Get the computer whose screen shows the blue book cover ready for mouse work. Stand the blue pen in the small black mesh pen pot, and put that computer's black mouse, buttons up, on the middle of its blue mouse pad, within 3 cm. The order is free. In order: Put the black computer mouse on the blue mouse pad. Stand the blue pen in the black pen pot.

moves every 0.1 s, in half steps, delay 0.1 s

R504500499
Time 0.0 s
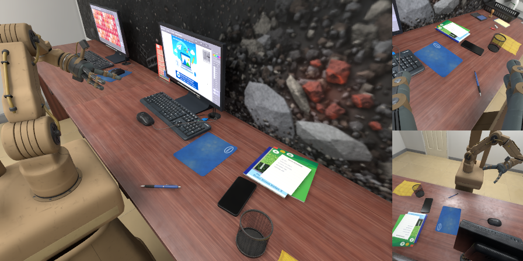C536 R431577420592536482490477403106t500437622i510562623m490562623e397537384

R504502501496498503500t500505500i500495500m500495500
R503504504493492507500
R503506506487488510500i500496500m500496500
R505508507483486511500t500504500i500496500m500496500
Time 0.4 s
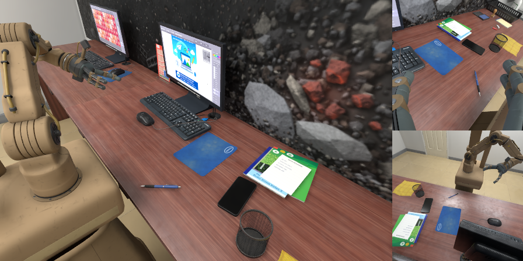C536 R431577421591538485495473404102t500441623i510558624m490558624e397536383

R506512509480484513500t500502500i500501500m500501500
R506514511476482516500t500508502i500494501m500494501
R506514513477480518500t500501500i500498500m500498500
R506514515477478518500t500506501i500494501m500494501
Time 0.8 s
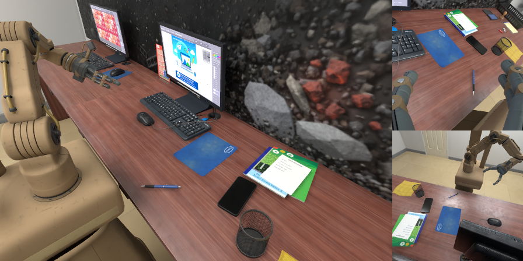C536 R431581424588547490514456411092t500447624i510553624m490553624e399535382

R506516515477476518500t500519501i500486502m500486502
R506516515479476520500t500502500i500498500m500498500
R506514515481476519500t500509500i500492500m500492500
R508516515481476519500t500488498i500508498m500508498
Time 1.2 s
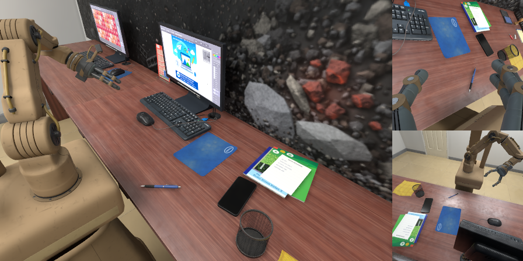C536 R432584428581558497536445424077t500455624i510546625m490546625e401533381

R506518515481474521500
R507518517483474523500
R509518517485474523500
R509518519485472521500
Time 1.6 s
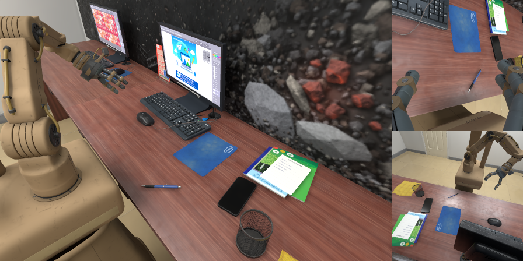C536 R433589432570571503559444441093t500446623i510553624m490553624e405532380

R507520519487472520500
R507522521489472522500
R510522523492472524500
R510524523494472523500
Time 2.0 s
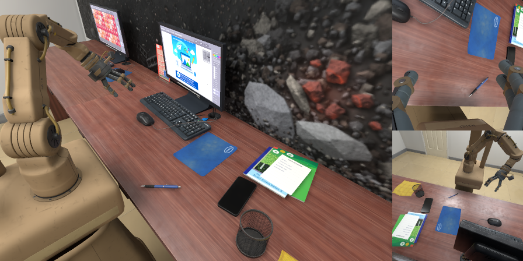C536 R434593436558581509576450459094t500445623i510553623m490553623e407531380

R510526525496472523500
R510528527498470523500
R510528527500470522500
R511530529502470522500
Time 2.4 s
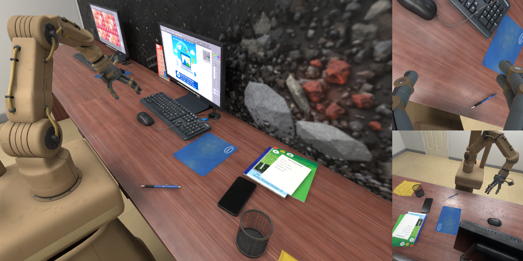C536 R436600443538591519592465482094t500445623i510553623m490553623e413532381

R511536533503470520500
R512538535505470519500
R510542537509468521500
R513546541513470520500
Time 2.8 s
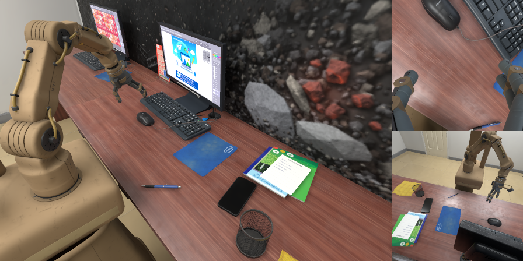C536 R437608450520594527598479500094t500445623i510553623m490553623e417535384

R513548544515474518500
R513548544517476516500
R513550544518478513500
R513550544520482511500
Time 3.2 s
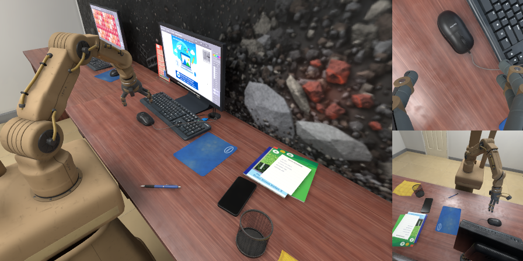C536 R440620461500591542598491520094t500445623i510553623m490553623e426545392

R511548545522484509500
R509544541519486507500
R507536531517490505500
R505526521513494504500
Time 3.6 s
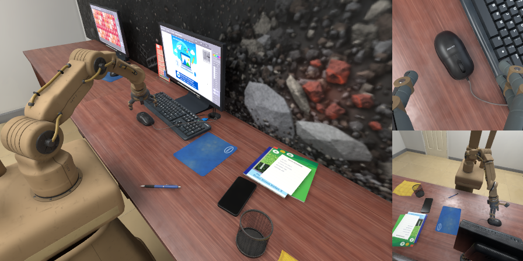C536 R442629470491585553596492528094t500445623i510553623m490553623e430554395

R502514512508496501500
R501506506
R500502500
hold
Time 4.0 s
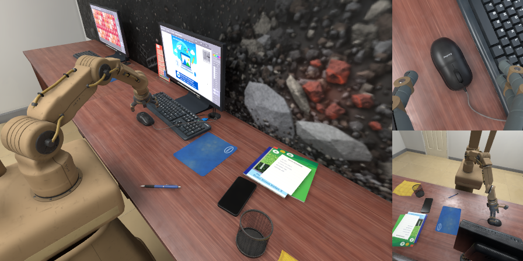C536 R443632473490582557595491530094t500445623i510553623m490553623e432559397

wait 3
R502498498
hold
hold
Rt500501500
R500508500500496502500t500506500i500496500m500496500
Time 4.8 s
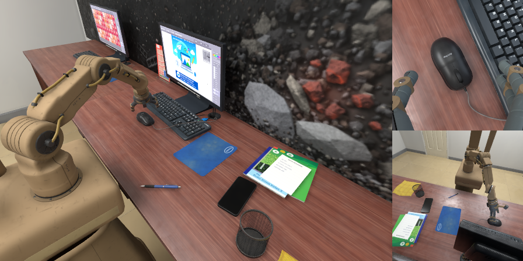C536 R443631472490582557595491530094t500445623i510553623m490553623e432559397

R497518505502492502500
R495528509504490501500i500496500m500496500
R494540511504488501500i500496500m500496500
R494548513504488501500t500501500
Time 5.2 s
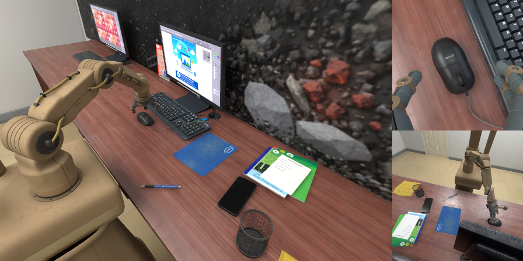C536 R442636474485581557593492536085t500451623i510550623m490550623e433566399

R496552511506490501500t500502500i500496500m500496500
R499546504504494501500t500499500i500499500m500499500
R500538500t500502500i500498500m500498500
R500528498t500510500i500492500m500492500
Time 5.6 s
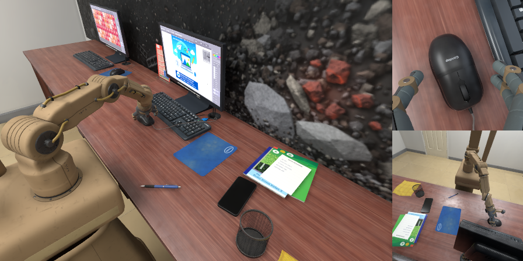C536 R441646476481579558591491541080t500452623i510546623m490546623e434575400

R500520498t500504500i500495500m500495500
R502512498t500507500i500492500m500492500
R502508500t500508500i500489500m500489500
Rt500508500i500488500m500488500
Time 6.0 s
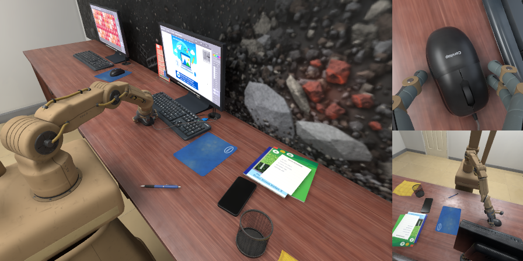C536 R440650476480579559591492541069t500457622i510540623m490540623e434579400

Rt500510500i500490500m500490500
Rt500511500i500495500m500495500
Rt500502500m500497500
Rt500509500i500493499m500491499
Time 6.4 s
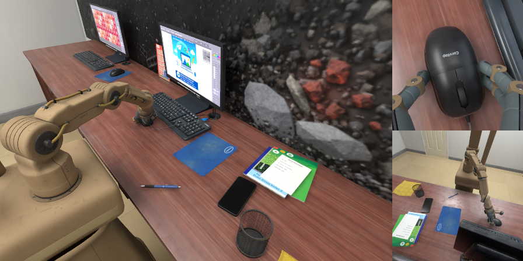C536 R440650476480579559591492541057t500461622i510529623m490534623e434580400

Rt500517498i500486497m500484497
Rt500521497i500485496m500483497
Rt500523496i500483496m500483497
Rt500524496m500483497
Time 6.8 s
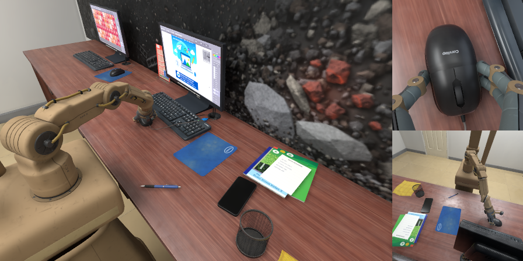C536 R440650476480579559591492541052t500462622i510527623m490530623e434580400

hold
R504506497
R506502487500496500500
R510498474500490500500
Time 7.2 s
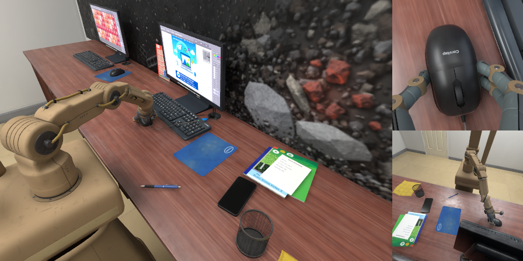C536 R441650476480579559590492542052t500463622i510527623m490530623e434578400

R518496450500484500500
R525498431500476500500
R532498420500470498500
R537498417500468500500
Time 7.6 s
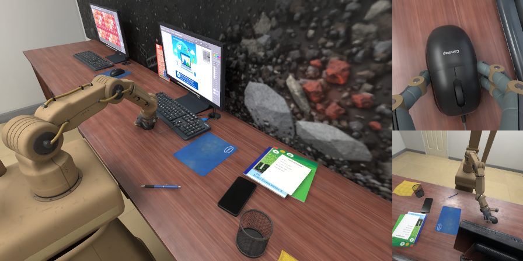C536 R444650466473578556585491552051t500463622i510527623m490530623e439573397

R542498418500468500500
R544500422498468500500
R542498433498470500500
R540500445498474500500
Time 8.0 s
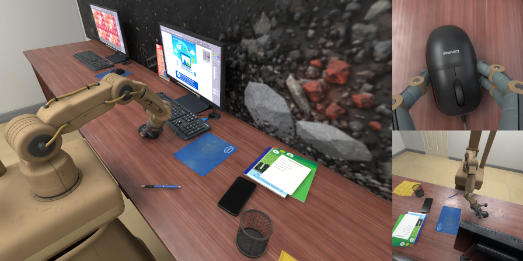C536 R453650447460578547568491573051t500463622i510527623m490530623e450571389

R530500459498480500500
R520500472500488500500
R510500486500494500500
hold
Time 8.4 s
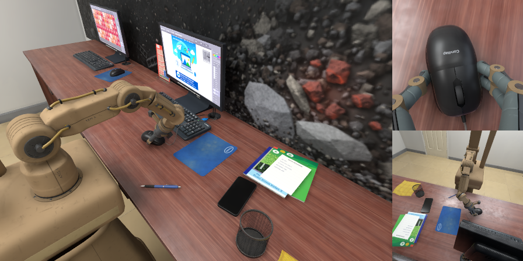C536 R458650439454578542558491581051t500463622i510527623m490530623e454573386

hold
hold
hold
Rt500517498i500487498m500487498
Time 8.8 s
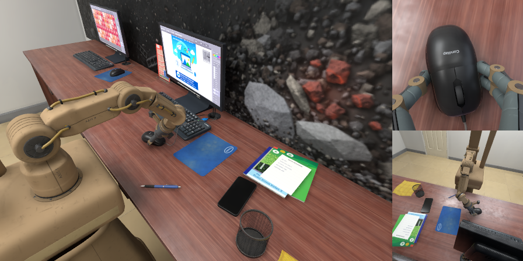C536 R458650439454578541558491581051t500463622i510527623m490530623e454574386

R500498498t500506500i500496500m500495500
R499498496t500499500i500501500m500501500
R499498494500500498500t500499500m500501500
R497496496495500493500t500498500i500502500m500502500
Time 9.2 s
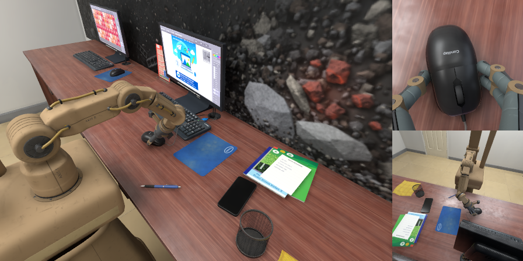C536 R458650438454579541558491581055t500461622i510529623m490532623e454572386

R498496498490500485500t500498500i500502500m500502500
R498496500486500476500t500495500i500507500m500507500
R496496501481500471500t500496500i500510500
R496496501479500469500t500499500
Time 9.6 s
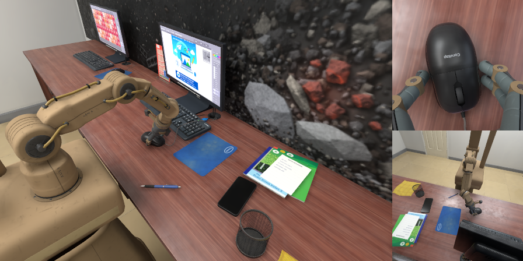C536 R458649438466588534556490582062t500458622i510532623m490536623e450567388

R496496501481500469500t500502500
R496496501481500469500
R496498501479500471500
R494498503481500471500
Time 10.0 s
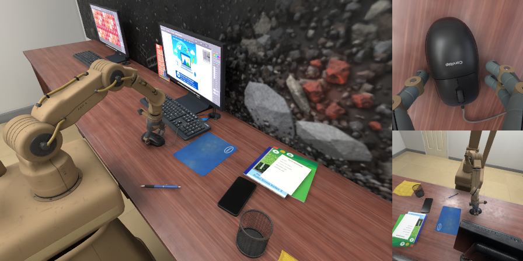C536 R457649438491598517554491584066t500459622i510539623m490539623e440560393

R496498503481500469500
R496500501479502469500
R496502501481502469500
R496502503481500469500
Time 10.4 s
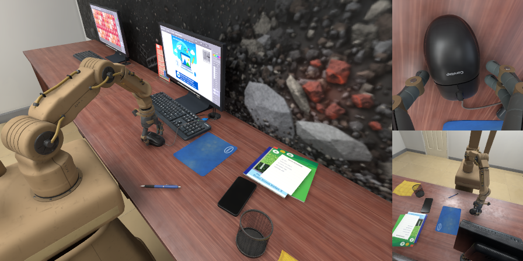C536 R456649439514599501552491585066t500459622i510539623m490539623e432561398

R496502503480500467500
R498502500480500467500
R498502500481500469500
R498504500484500474500
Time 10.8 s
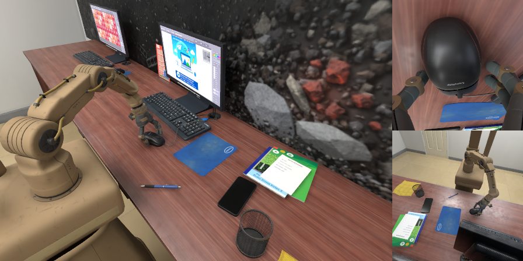C536 R456649439538592486550492586066t500459622i510539623m490539623e424569402

R498504500487500480500t500503500i500498500m500498500
R500504500492500489500t500509500i500492500m500492500
R500506498497500496500t500512500i500488500m500488500
R502506498
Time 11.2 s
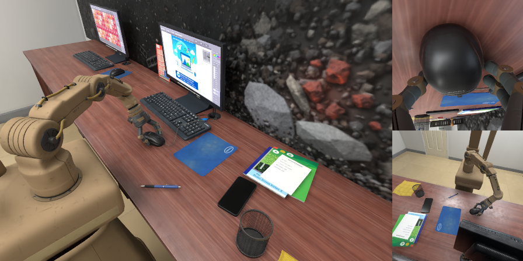C536 R456650439546586480549493587057t500464622i510535623m490535623e422576403

R502504498t500505499i500494499m500496499
R502506498t500516497i500487498m500489498
Rt500527492i500479495m500481495
Ri500478496m500480496
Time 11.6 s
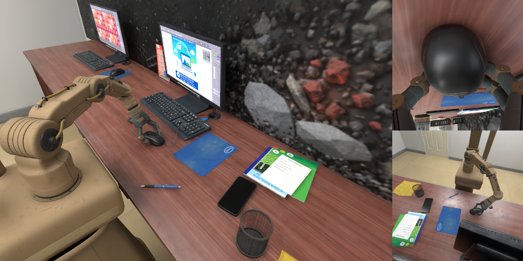C536 R455650439547586481550493587052t500467622i510533623m490532623e421577403

Rt500528492i500475495m500477495
R502504498i500475494
hold
hold
R502492498
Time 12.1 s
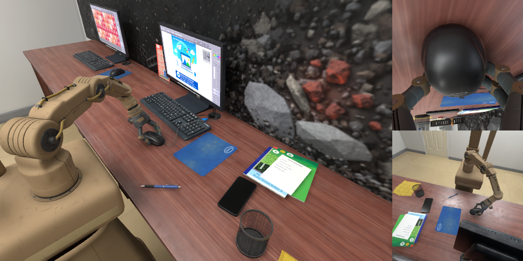C536 R455650439547586481550492586051t500467622i510533623m490532623e421577403

R502480498
R504464497498498502500
R507454495498494502500
R517456493497482505500
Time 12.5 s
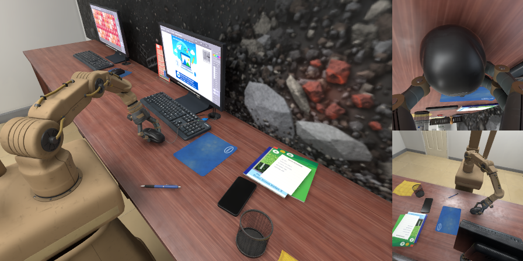C536 R456645439546586481548494587050t500467622i510532623m490532623e421573403

R529462489495472509500
R536474486496466511500
R540486485498464511500
R542494485502464510500t500489503i500506502m500510502
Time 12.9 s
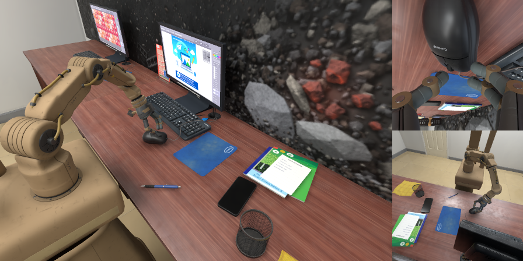C536 R462638437544589489528499596013t500488617i510516620m490514620e425561400

R544496485504464510500m500515504
R541496487503472506500
R521498493
R506500497500498500500
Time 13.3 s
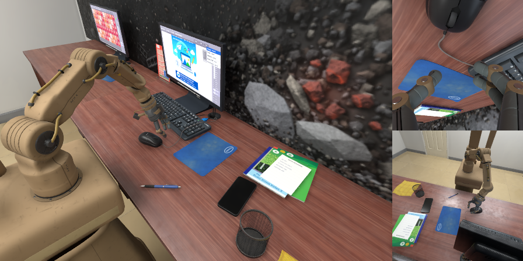C536 R471637434540592500506497600038t500473622i510526623m490526623e431553395

hold
hold
R490500502498504500500t500496500i500504500m500505500
R477498506498508498500t500490500i500510500m500510500
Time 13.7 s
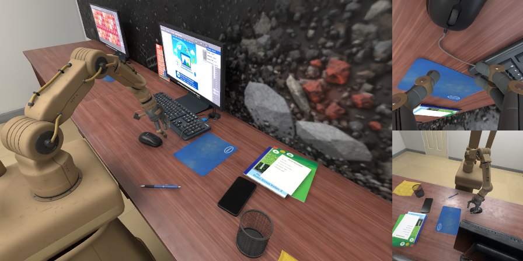C536 R470637435540592499506498600042t500471622i510528623m490528623e431553395

R461498512495516495500t500485500i500515500m500515500
R452498518495522493500t500486500i500514500m500514500
R444498519497526492500
R444498517499530492500
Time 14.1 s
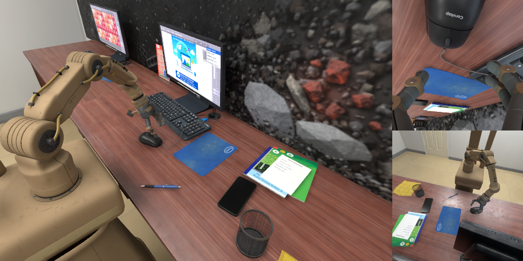C536 R459636438544589489522501598073t500456622i510543623m490543623e424558399

R446498517501530492500
R452498516505528491500
R459498513507526493500
R465498510508522497500
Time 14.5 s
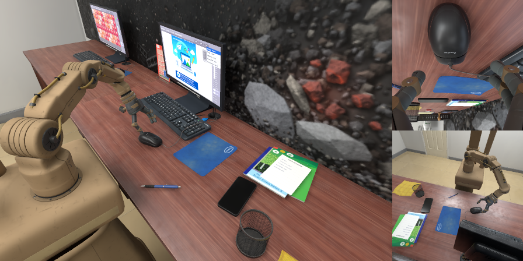C536 R449636442547587482541497591075t500454622i510544623m490544623e418565402

R475500508506516497500
R485500505504512499500
hold
R500500498500502500500
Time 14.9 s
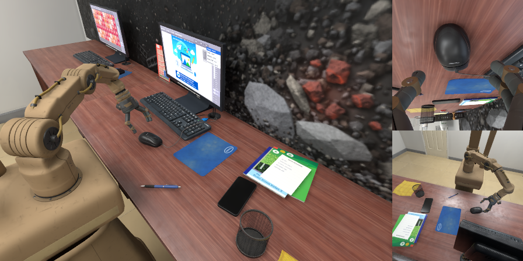C536 R444636443546587480551493586076t500454622i510544623m490544623e415570404

hold
hold
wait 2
R504498497
hold
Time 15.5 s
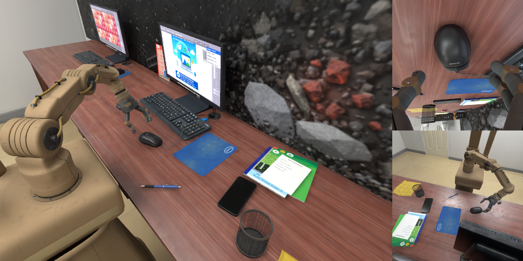C536 R444636443546586480551493586076t500454622i510544623m490544623e415571404

R504500499
hold
R502500498
hold
R503502495t500502500i500498500m500498500
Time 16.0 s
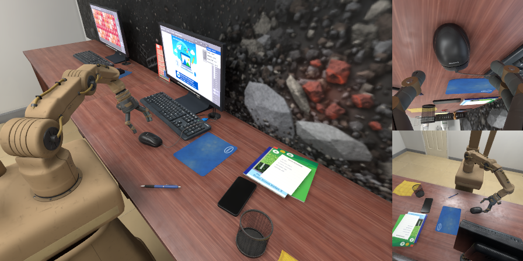C536 R444636443546586480551493586076t500454622i510544623m490544623e415571404

R509504492500498500500
R518510487
R527518481
R531528479
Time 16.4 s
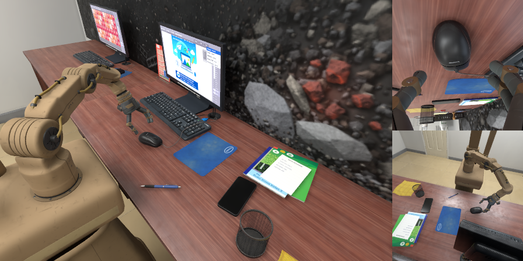C536 R447638441546586480550493586072t500456622i510543623m490543623e417568403

R535538478
R527542481
R513540490
R503534495t500505500i500494500m500494500
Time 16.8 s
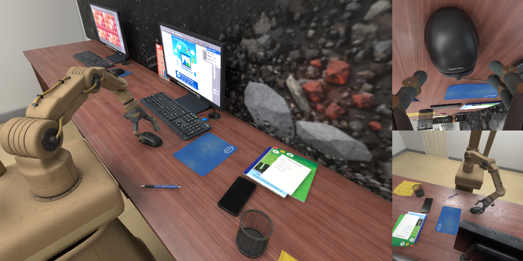C536 R453646437546586480550493586072t500456622i510542623m490543623e420571403

R502524498t500510500i500489500m500488500
R502514500t500510500i500488500m500488500
R502508500t500508500i500490500m500490500
Rt500507500i500495500m500495500
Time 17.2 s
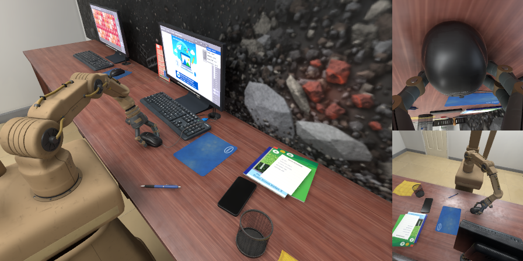C536 R453650437546586480550493586056t500463622i510535623m490532623e420574403

Rt500496500i500495500m500501500
Rm500501500
Ri500495500
R502506498500502500500i500495500
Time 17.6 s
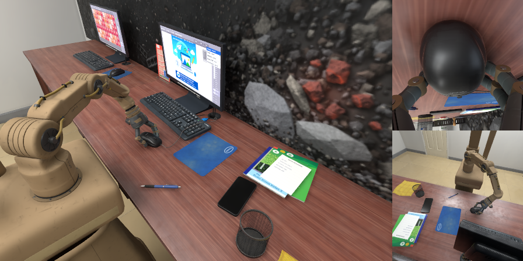C536 R453650437547586480550493586056t500462622i510533623m490532623e420574403

hold
R499504496i500495500
R499498496
R502492498
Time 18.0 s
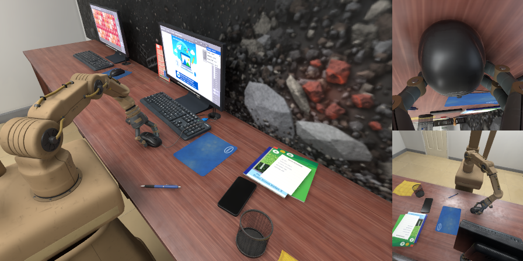C536 R453650437547586480551493586057t500461622i510532623m490532623e420573403

R502484498t500502500i500499500m500499500
R502484498t500514499i500494499m500491499
Rt500525496i500486497m500483497
Rt500530493i500479495m500478495
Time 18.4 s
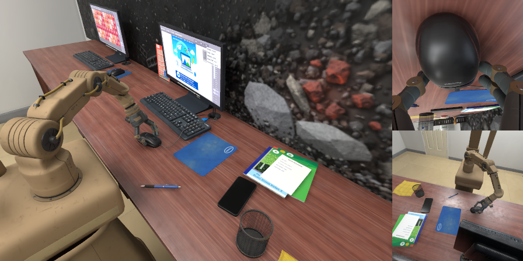C536 R453648437546586480551493586049t500465622i510529623m490528623e420571403

Rt500525494i500477494
Rt500525493i500474493m500482495
Rt500518496i500482496m500488497
R502504500501500504500t500507499i500493499m500496499
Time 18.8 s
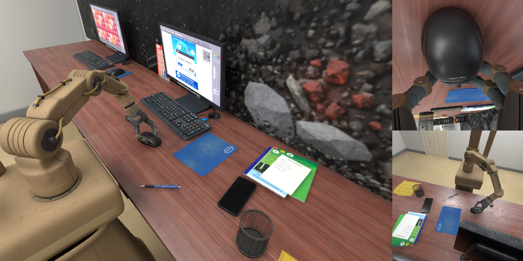C536 R453647437547586480551492586041t500470622i510529623m490522622e420571403

R502504498503498508500t500499500i500501500m500501500
R502504498506498515500t500498500i500502500m500502500
R504504497508498525500t500498500i500502500m500503500
R503506495511496531500t500498500i500502500m500503500
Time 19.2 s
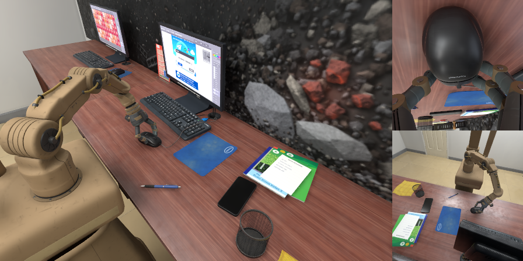C536 R453647437542589483551493586045t500468622i510531623m490524622e422568402

R503506495513496532500t500496500i500504500m500507500
R504508497511496529500t500490500i500510500m500516501
R504510499508496523500t500489500i500508500m500517500
R502510500506498513500t500494500i500505500m500510500
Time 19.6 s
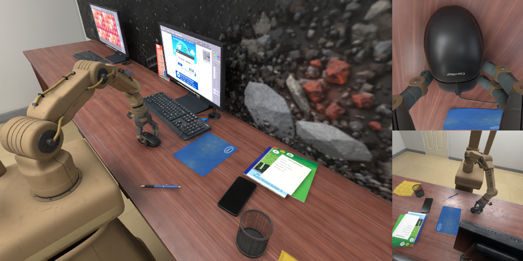C536 R453649437519598493549497587062t500460622i510538623m490535623e430563399

R502510498503500506500t500500501i500501500m500502500
Rt500502500
R502502498t500502500
hold
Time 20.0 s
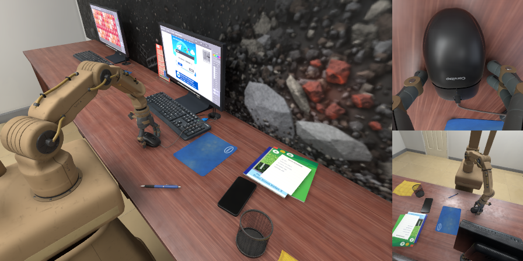C536 R453651437515599495549497587068t500458622i510540623m490541623e431563399

Rt500505500i500495500m500495500
R502502500t500510500i500489500m500489500
Rt500511500i500488500m500488500
Rt500509500i500489500m500495500
R500504498t500499500i500499500m500499500
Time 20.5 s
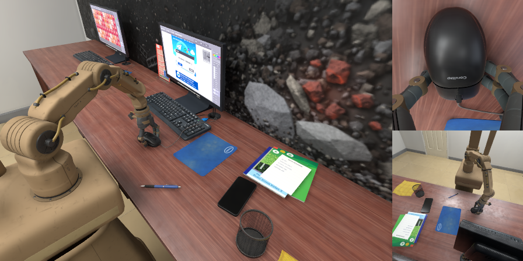C536 R453651437515599495549497587054t500465622i510534623m490533623e431563399

Rt500509499i500493499m500493499
Rt500520496i500485498m500484497
Rt500529492i500478496m500477495
Ri500478496
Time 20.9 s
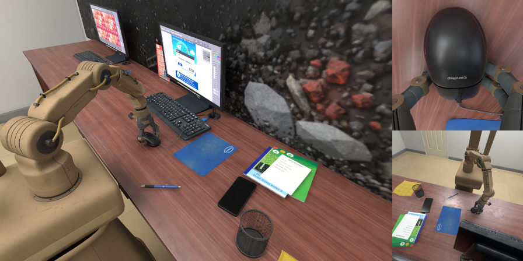C536 R453651437515599495549497587052t500466622i510533623m490532623e430563399

R502506500t500529491i500476495m500476494
hold
R502506498m500476495
hold
hold
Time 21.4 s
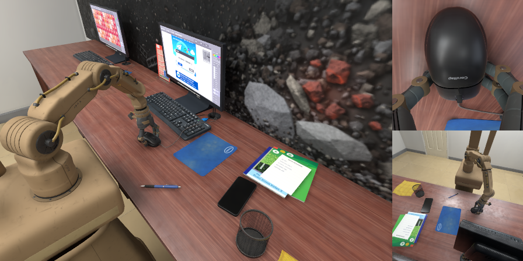C536 R453651437515599495549497587051t500467622i510533623m490532623e431564399

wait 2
R502504498
R502500498
R502494498
R502486498
R502486500
hold
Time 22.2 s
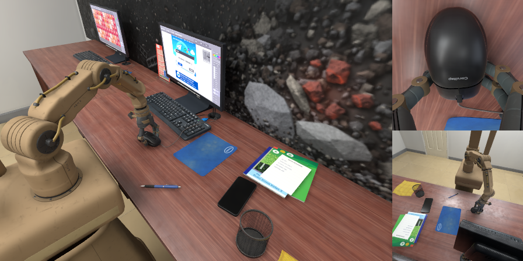C536 R453649437515599495549498587051t500467622i510533623m490532623e430562399

hold
R500498498
hold
hold
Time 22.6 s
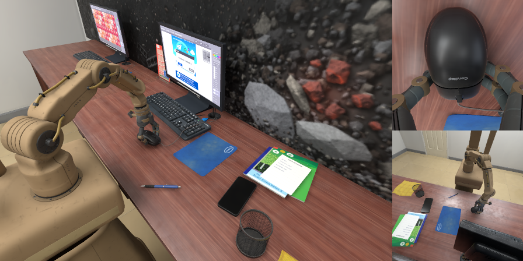C536 R453648437515599495549498587051t500467622i510533623m490532623e430562399

hold
R513498492500494500500
R525496482500488500500
R540496471500480500500
R555496465500474500500
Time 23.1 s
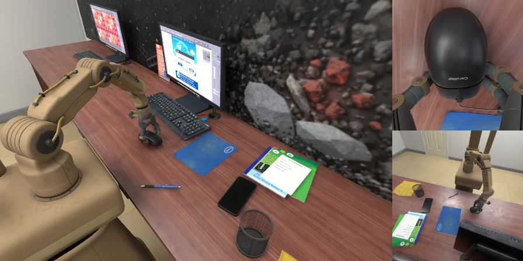C536 R457648434515599496543498590051t500467622i510533623m490532623e433559397

R566498459500470500500
R574498458500466500500
R578498459500466500500
R579500463500464498500
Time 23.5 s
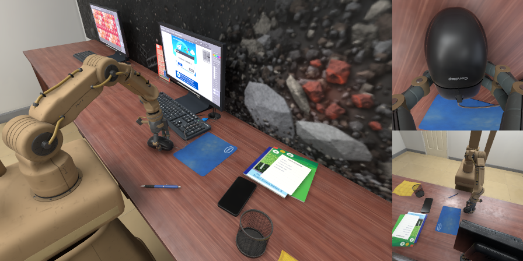C536 R472648425515599500520497598051t500467622i510533623m490532623e442557390

R578500469500464498500
R577498475500464498500
R572498482500464498500
R567500491500464498500
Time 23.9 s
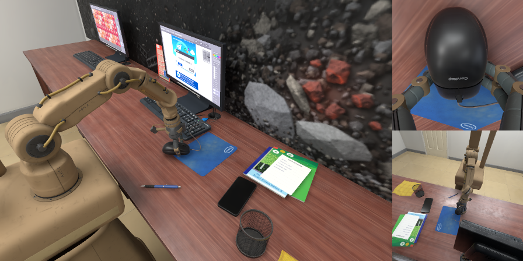C536 R487648419515599503496497600051t500467622i510533623m490532623e449560386

R564500496499464496500
R559498501501466494500
R552498506503466491500
R544498507505468491500
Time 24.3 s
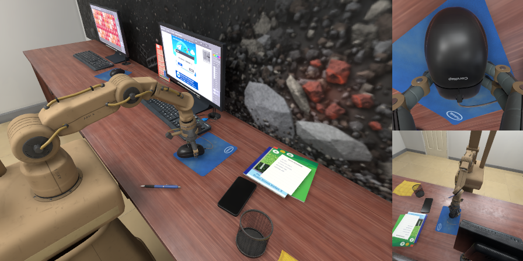C536 R501648418516598508469497595051t500467622i510533623m490532623e455568383

R536500508505472491500
R528502510505474491500
R522504509503480495500
R515506506502486498500
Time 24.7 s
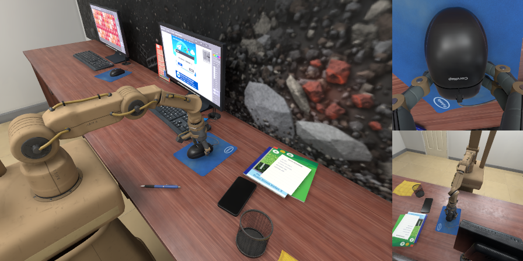C536 R509648420519597515447497584051t500467622i510533623m490532623e458579381

R507508503502492498500
R502508500
hold
R502502498
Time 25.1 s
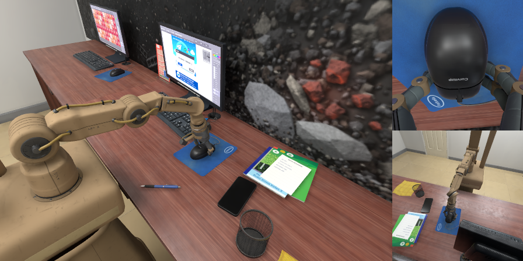C536 R511649421520597517442497582051t500467622i510533623m490532623e458581381

hold
hold
Rt500522495i500482497m500482497
R502498500t500507499i500494499m500494499
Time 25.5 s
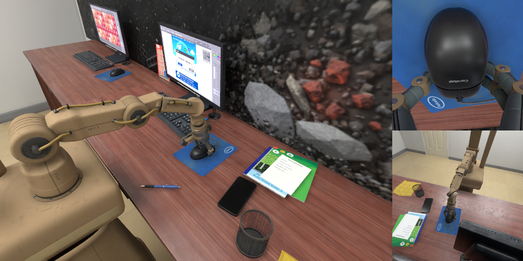C536 R511650421520597517442497582051t500467622i510533623m490532623e458582381

R502496500t500499500i500501500m500501500
R500494500t500499500i500501500m500501500
R500488498t500499500i500502500m500502500
R502478498500500502500t500498500i500502500m500503500
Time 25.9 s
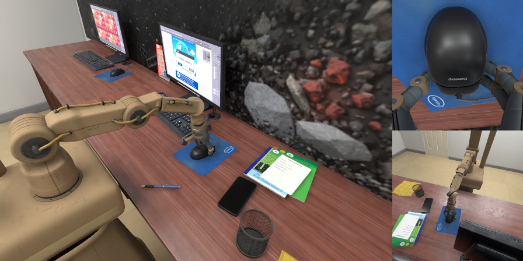C536 R511649421520597517442497582054t500465622i510535623m490533623e458581381

R500464498t500495500i500505500m500506500
R495456497500500500500i500503500
R493456493i500502500
R490458489
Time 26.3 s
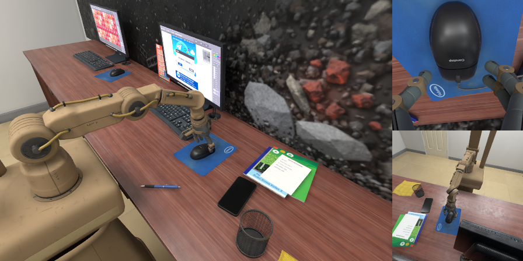C536 R510641421519597517442497582062t500461622i510538623m490538623e458570380

R492468491
R495478493
hold
R500498498
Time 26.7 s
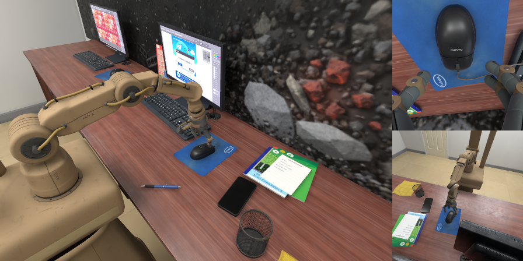C536 R508635419519597517442497582064t500461622i510538623m490539623e457564380

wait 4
Rt500496501i500504501m500504501
Rt500489503i500512502m500511502
Rt500483502i500516502m500515502
Rt500481499i500520499m500519499
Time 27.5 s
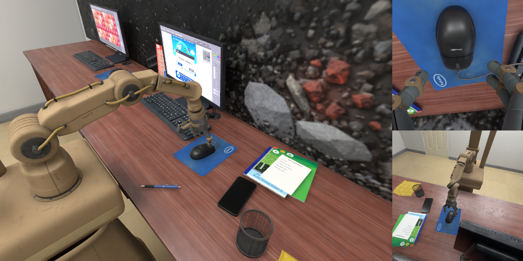C536 R508634419519597517442497582079t500453624i510546625m490546625e457563380

Rt500487498m500514498
Rt500492498
hold
hold
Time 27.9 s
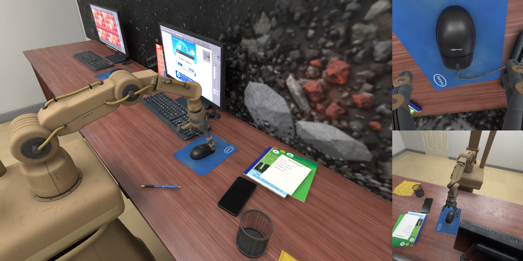C536 R508634419519597517442497582106t500437622i510562623m490562623e457563380

R499498496500506502500t500503500i500497500m500497500
R497496492503512504500t500509500i500492500m500491500
R494494489503520504500t500512500i500488500m500488500
R492492485503528504500t500511500i500489500m500489500
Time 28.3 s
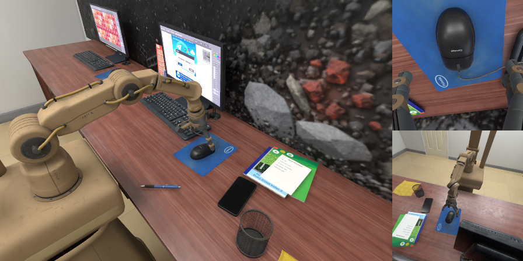C536 R508634418519597517448495585100t500442622i510557624m490556624e456561379

R489490483505532503500t500509500i500489500m500489500
R489490482507534503500t500506500i500489497m500489496
R489490482507536505500t500505499i500489493m500489492
R489490482507536505500t500505498i500489489m500488488
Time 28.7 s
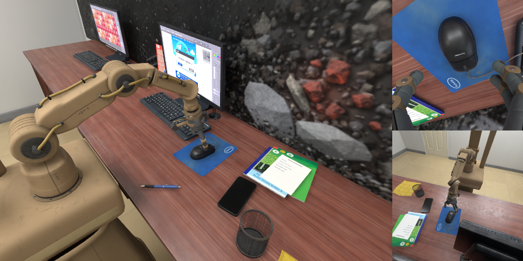C536 R505632415520597516468492594077t500453623i510544623m490544623e455556378

R489492482507536503500t500507495i500489488m500489489
R489492482507536503500t500508492i500490492m500489493
R489492482507536503500t500510489i500490496m500491497
R489494482509536505500t500511490i500498499m500497499
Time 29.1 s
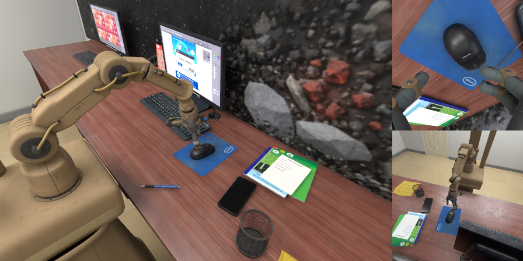C536 R502630411522596515499485599051t500462616i510528610m490527610e452548375

R489494482509534505500t500508494i500496500m500497500
R489494482509534503500t500506498
R489494482509536505500t500505500m500498500
R489496483509536505500t500495503i500498499m500498499
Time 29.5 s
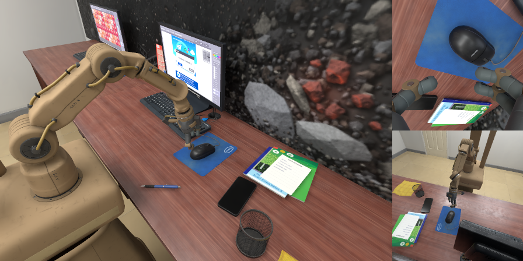C536 R500629408524596515523479595038t500472608i510524610m490524609e450545373

R489498483509536505500t500503500i500499500m500499500
R489496483509534505500
R491496483509534505500t500505498
R491498483509536505500
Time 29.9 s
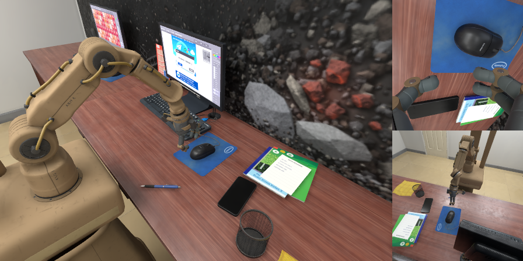C536 R497627404525595516551473582033t500475609i510522609m490522609e448540371

R491500483507536507500
R491500483507534507500
R491500483509534505500
R489500483509536505500
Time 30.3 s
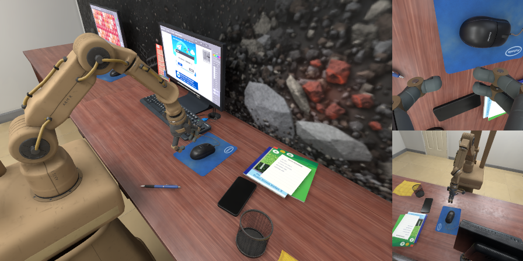C536 R495627401525596515570471565032t500476608i510522610m490522609e447539370

R489502483509536507500
R492502485509534507500
R492502485507534507500
R491502483507536507500
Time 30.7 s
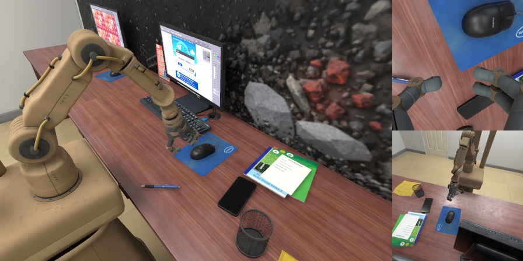C536 R492628397526596515586471541032t500476608i510522610m490522609e445537368

R491502483507536507500
R492504485507534507500
R492504485507534507500
R492504485507536507500
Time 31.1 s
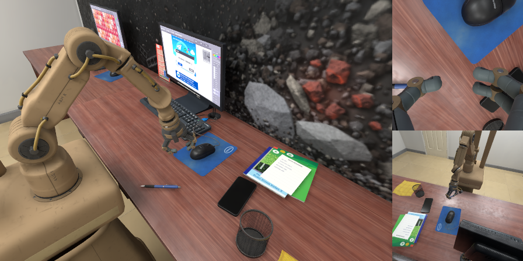C536 R490628394525596513595474515032t500476608i510522610m490522609e444535367

R492506485507536507500
R492506485505536507500
R492506485505536507500
R494506485505534507500
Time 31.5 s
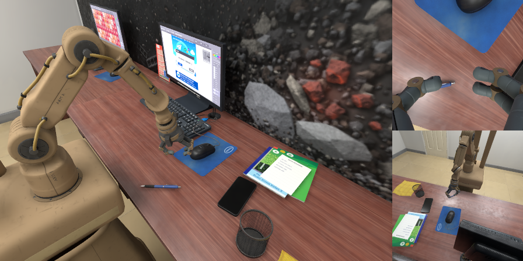C536 R487629390523597512596479483032t500476608i510522610m490522609e444535366

R494506485505534507500
R492506487505536507500
R492508487505536507500
R492508485505536507500
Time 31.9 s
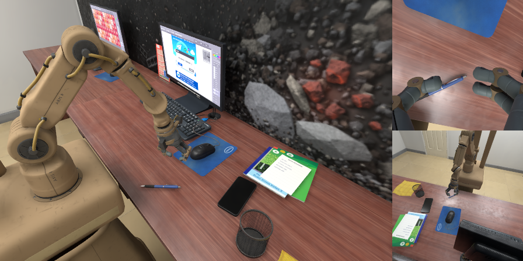C536 R485631387521597510589486456032t500476608i510522610m490522609e444534365

R492508485504536510500
R494508487504534510500
R494510487503534508500
R492510487503536508500
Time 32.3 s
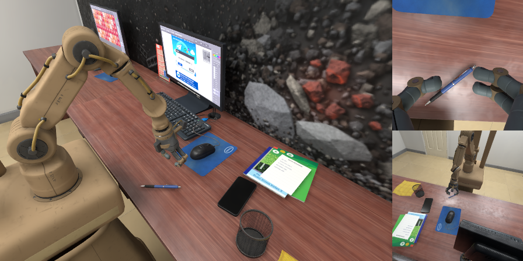C536 R483633384517598508574493433032t500476608i510522610m490522609e445535364

R492508487503536508500
R494508487501536508500
R494510487501536508500
R494510487501536508500
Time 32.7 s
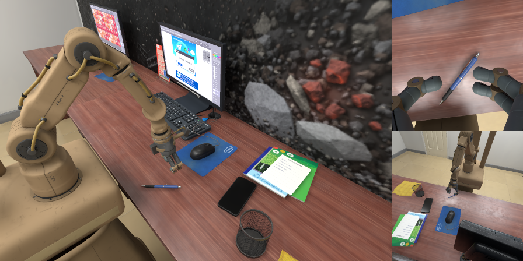C536 R481635382513599506553498415032t500476608i510522610m490522609e446535364

R494510487501536508500
R492510487501536506500
R492510487501536506500
R494510487501534506500
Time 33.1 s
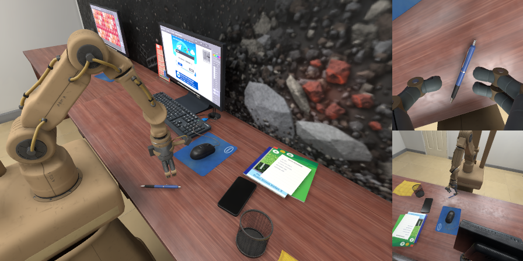C536 R479637379510599504527501404032t500476608i510522610m490522609e447536364

R494508487501530506500
R494506489499528506500
R497506492499522504500
R499504494501516504500
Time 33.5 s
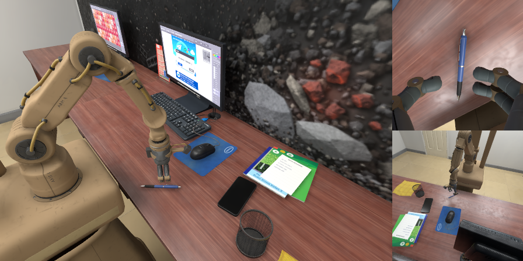C536 R477639376506600502504502400032t500476608i510522610m490522609e448537363

R499502496500510502500
hold
hold
hold
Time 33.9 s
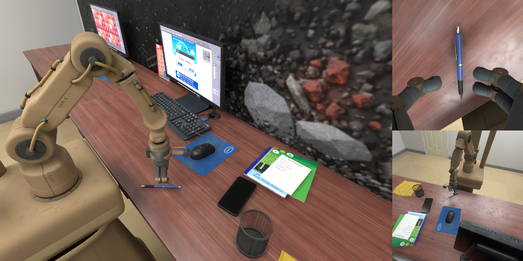C536 R477639376505600502498502400032t500476608i510522610m490522609e448537363

hold
R508510499t500504500i500496500m500496500
R516522497
R524536498t500500499i500499500m500499500
R526548498t500501499i500498499m500498499
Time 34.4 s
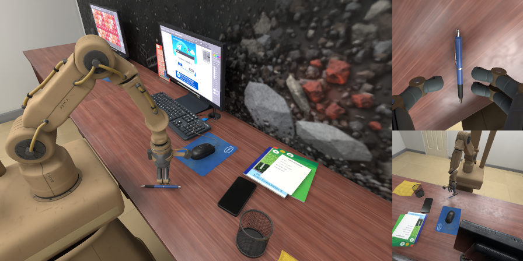C536 R479642376505600502498502400026t500479608i510519610m490520609e452541364

R522548498t500501500i500499500m500499500
R514542500t500501500i500498499
R506532499t500502499i500497499m500497499
R502522500t500504500i500495500m500495500
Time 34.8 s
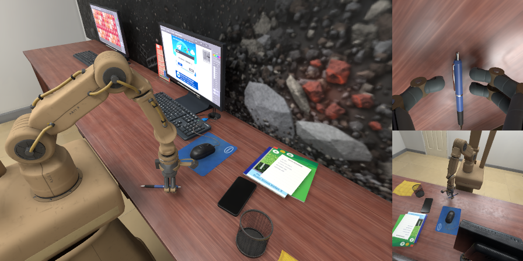C536 R483652375505600502498502400025t500479608i510519609m490519609e457548365

R502512500t500504500m500495500
Rt500504501i500496501m500496501
Rt500503500i500495500m500496500
R502502500t500503500i500495500m500496500
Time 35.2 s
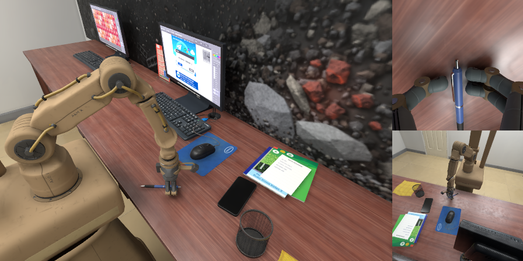C536 R483655375505600502498502400016t500484608i510514609m490514609e458550365

Rt500504500i500495500m500496501
Rt500504500i500495500m500496501
R500502500t500499500i500500499m500496501
Rt500501499i500499499m500499500
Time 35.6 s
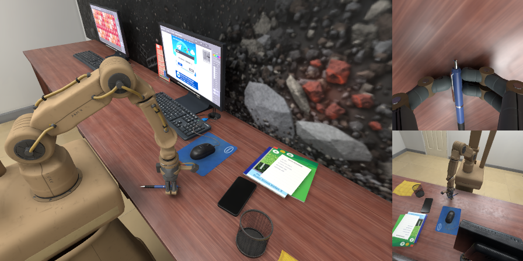C536 R483655375505600502498502400009t500487609i510509610m490510609e458550365

Rt500503498i500497498m500499499
Rt500506497i500496498m500498498
Rt500505497
R502492500t500505498i500495498m500496499
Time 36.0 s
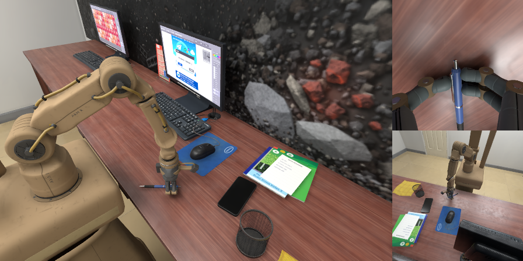C536 R483655375505600502498502400008t500487607i510509609m490510608e458550365

R502480500
R502468500
R504456497i500495498m500496498
R513442490503504495500m500495498
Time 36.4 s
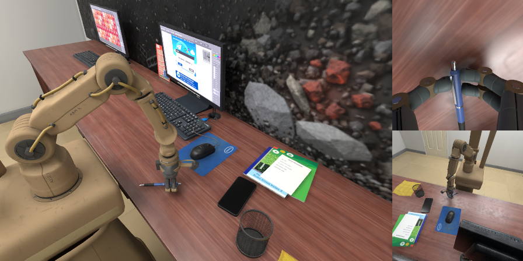C536 R483651375505600502498502400006t500488607i510508609m490509609e457547365

R525430480506510489500
R539428467507514481500
R552430459508516472500
R558438456509516468500
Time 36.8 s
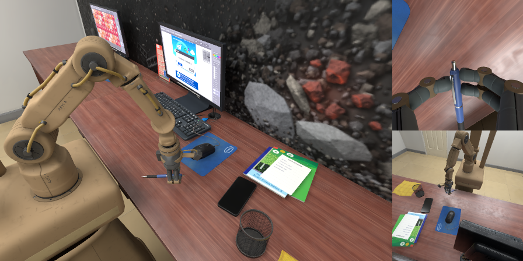C536 R488636371514599505492507401006t500488607i510508609m490508609e450537359

R559444454507516467500
R561448454504514465500
R563450453502512463500
R563454451500510464500
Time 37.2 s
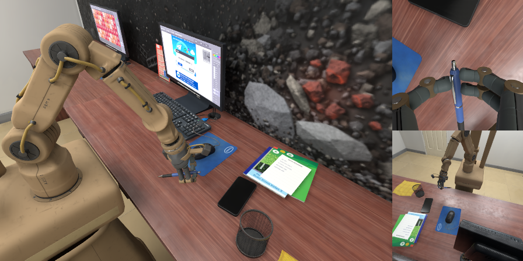C536 R502622361540591508483515403006t500488607i510508609m490508609e444531351

R561456452498510462500
R561458452494508462500
R563462451492504463500
R563466453490504463500
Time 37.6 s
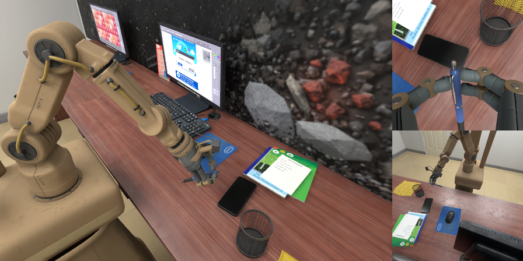C536 R517610349566575501481518403006t500488607i510508609m490508609e443530347

R562468456488504461500
R560470456486502462500
R556472459486500464500
R554476461484500464500
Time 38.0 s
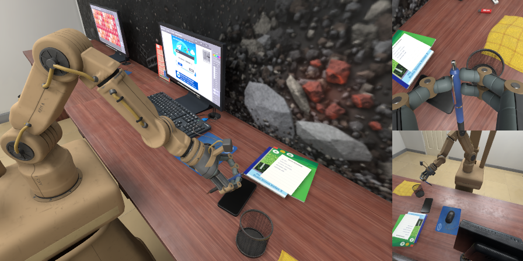C536 R530603339584553494484514402006t500488607i510508609m490508609e448534344

R555480463482502466500t500504499m500495497
R551484467483502468500
R544486471483500470500
R533490478486500478500
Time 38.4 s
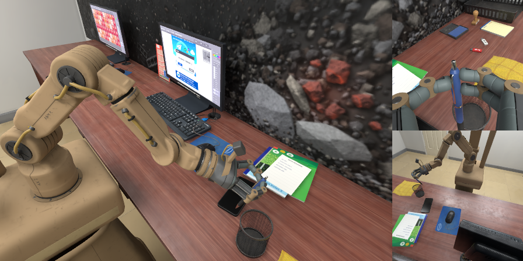C536 R541598331594533488485506401006t500488608i510508609m490508609e453539342

R522494486492500485500
R511496494
hold
R500500502500500498500
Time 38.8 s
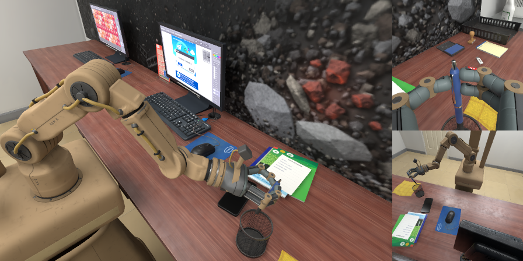C536 R546596327597520486486500401006t500488608i510508609m490508609e457543340

hold
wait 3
R500502500
R500502502
hold
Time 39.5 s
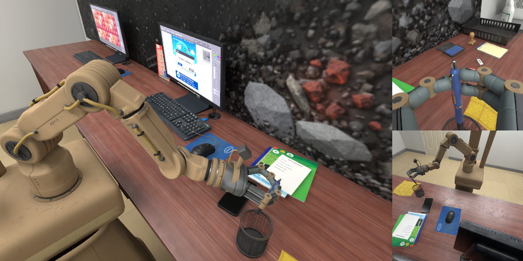C536 R545596327597519486486500401006t500488608i510508609m490508609e457544340

hold
hold
R502516500501500504500
R504532499501500506500
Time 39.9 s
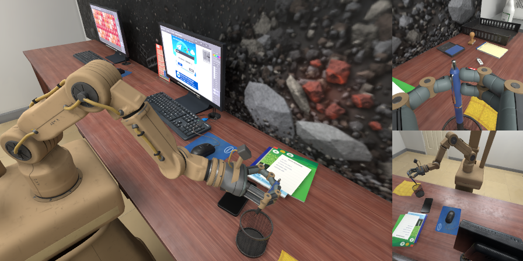C536 R546597328597521486486500401006t500488608i510508609m490508609e458544340

R506552499501500506500
R506568499501500506500
R504576499
R500576500
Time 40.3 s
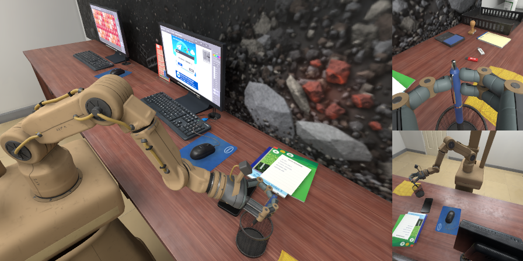C536 R547611327596524486486500401006t500488608i510508609m490508609e463553339

R500564500
R500550500
R500536502
R500524502
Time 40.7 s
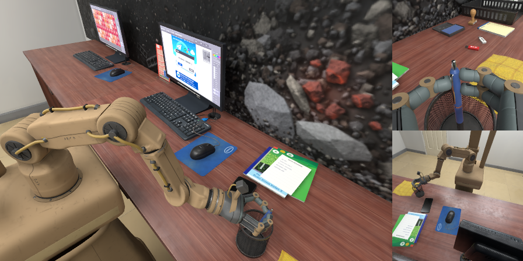C536 R547623327596524486486500401006t500488608i510508609m490508609e467563339

R500512500
hold
hold
Rt500503499i500497499m500496497
R500498502500500498500t500501500i500499500m500499499
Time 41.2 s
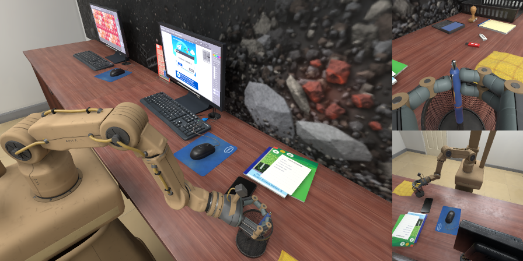C536 R546625327596524487486500401006t500488608i510508609m490508609e467564339

Rt500499500i500501500m500501500
R500496500m500501500
R498488500500500502500t500498499i500502499m500502500
R496478501t500497500i500503500m500503500
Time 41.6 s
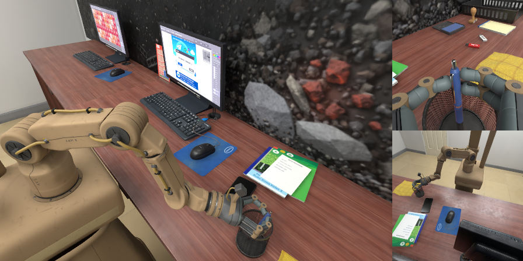C536 R546624327596523486486500401009t500486608i510509610m490509609e467563339

R492468501501500504500t500494501i500507500m500506500
R486462502501502506500t500498500i500504500m500503500
R482460503502502512500t500494500i500508500m500507501
R478464503503500518500t500491500i500511500m500511500
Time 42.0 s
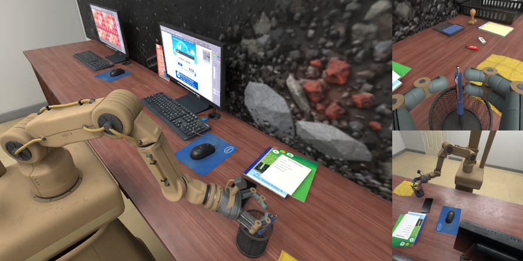C536 R544617328595526486485501401017t500482609i510514609m490514609e464556339

R474466502503500522500t500485501i500516500m500516500
R472466502502500524500t500484506i500518506m500518506
R472468504502500522500t500488506i500513506m500513506
R474472504503500520500i500508505m500509506
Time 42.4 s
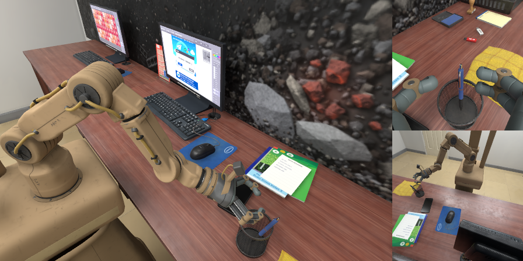C536 R537609329589543487485500401050t500467612i510532613m490531613e454540341

R478478503503498516500m500504502
R486484502500498512500
R494492501
hold
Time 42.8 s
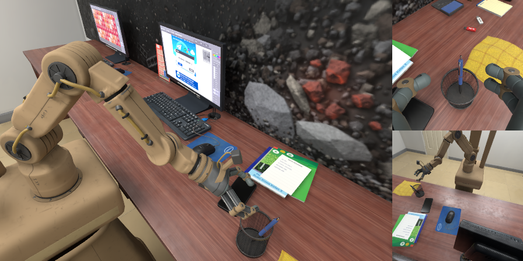C536 R533604329584553488486500401060t500462615i510537616m490537616e450535341

hold
hold
hold
hold
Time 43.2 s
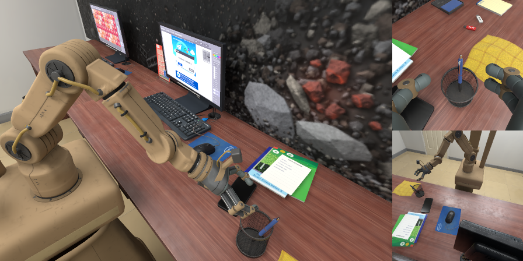C536 R533604329584553488486500401060t500462615i510537616m490537616e450535341

hold
hold
hold
hold
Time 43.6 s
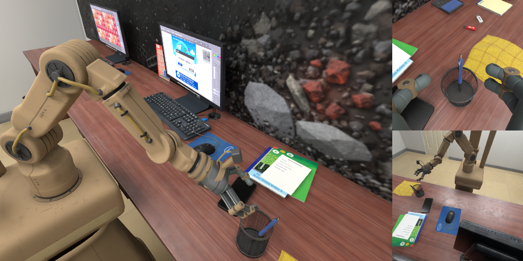C536 R533604329584553488486500401060t500462615i510537616m490537616e450535341

done
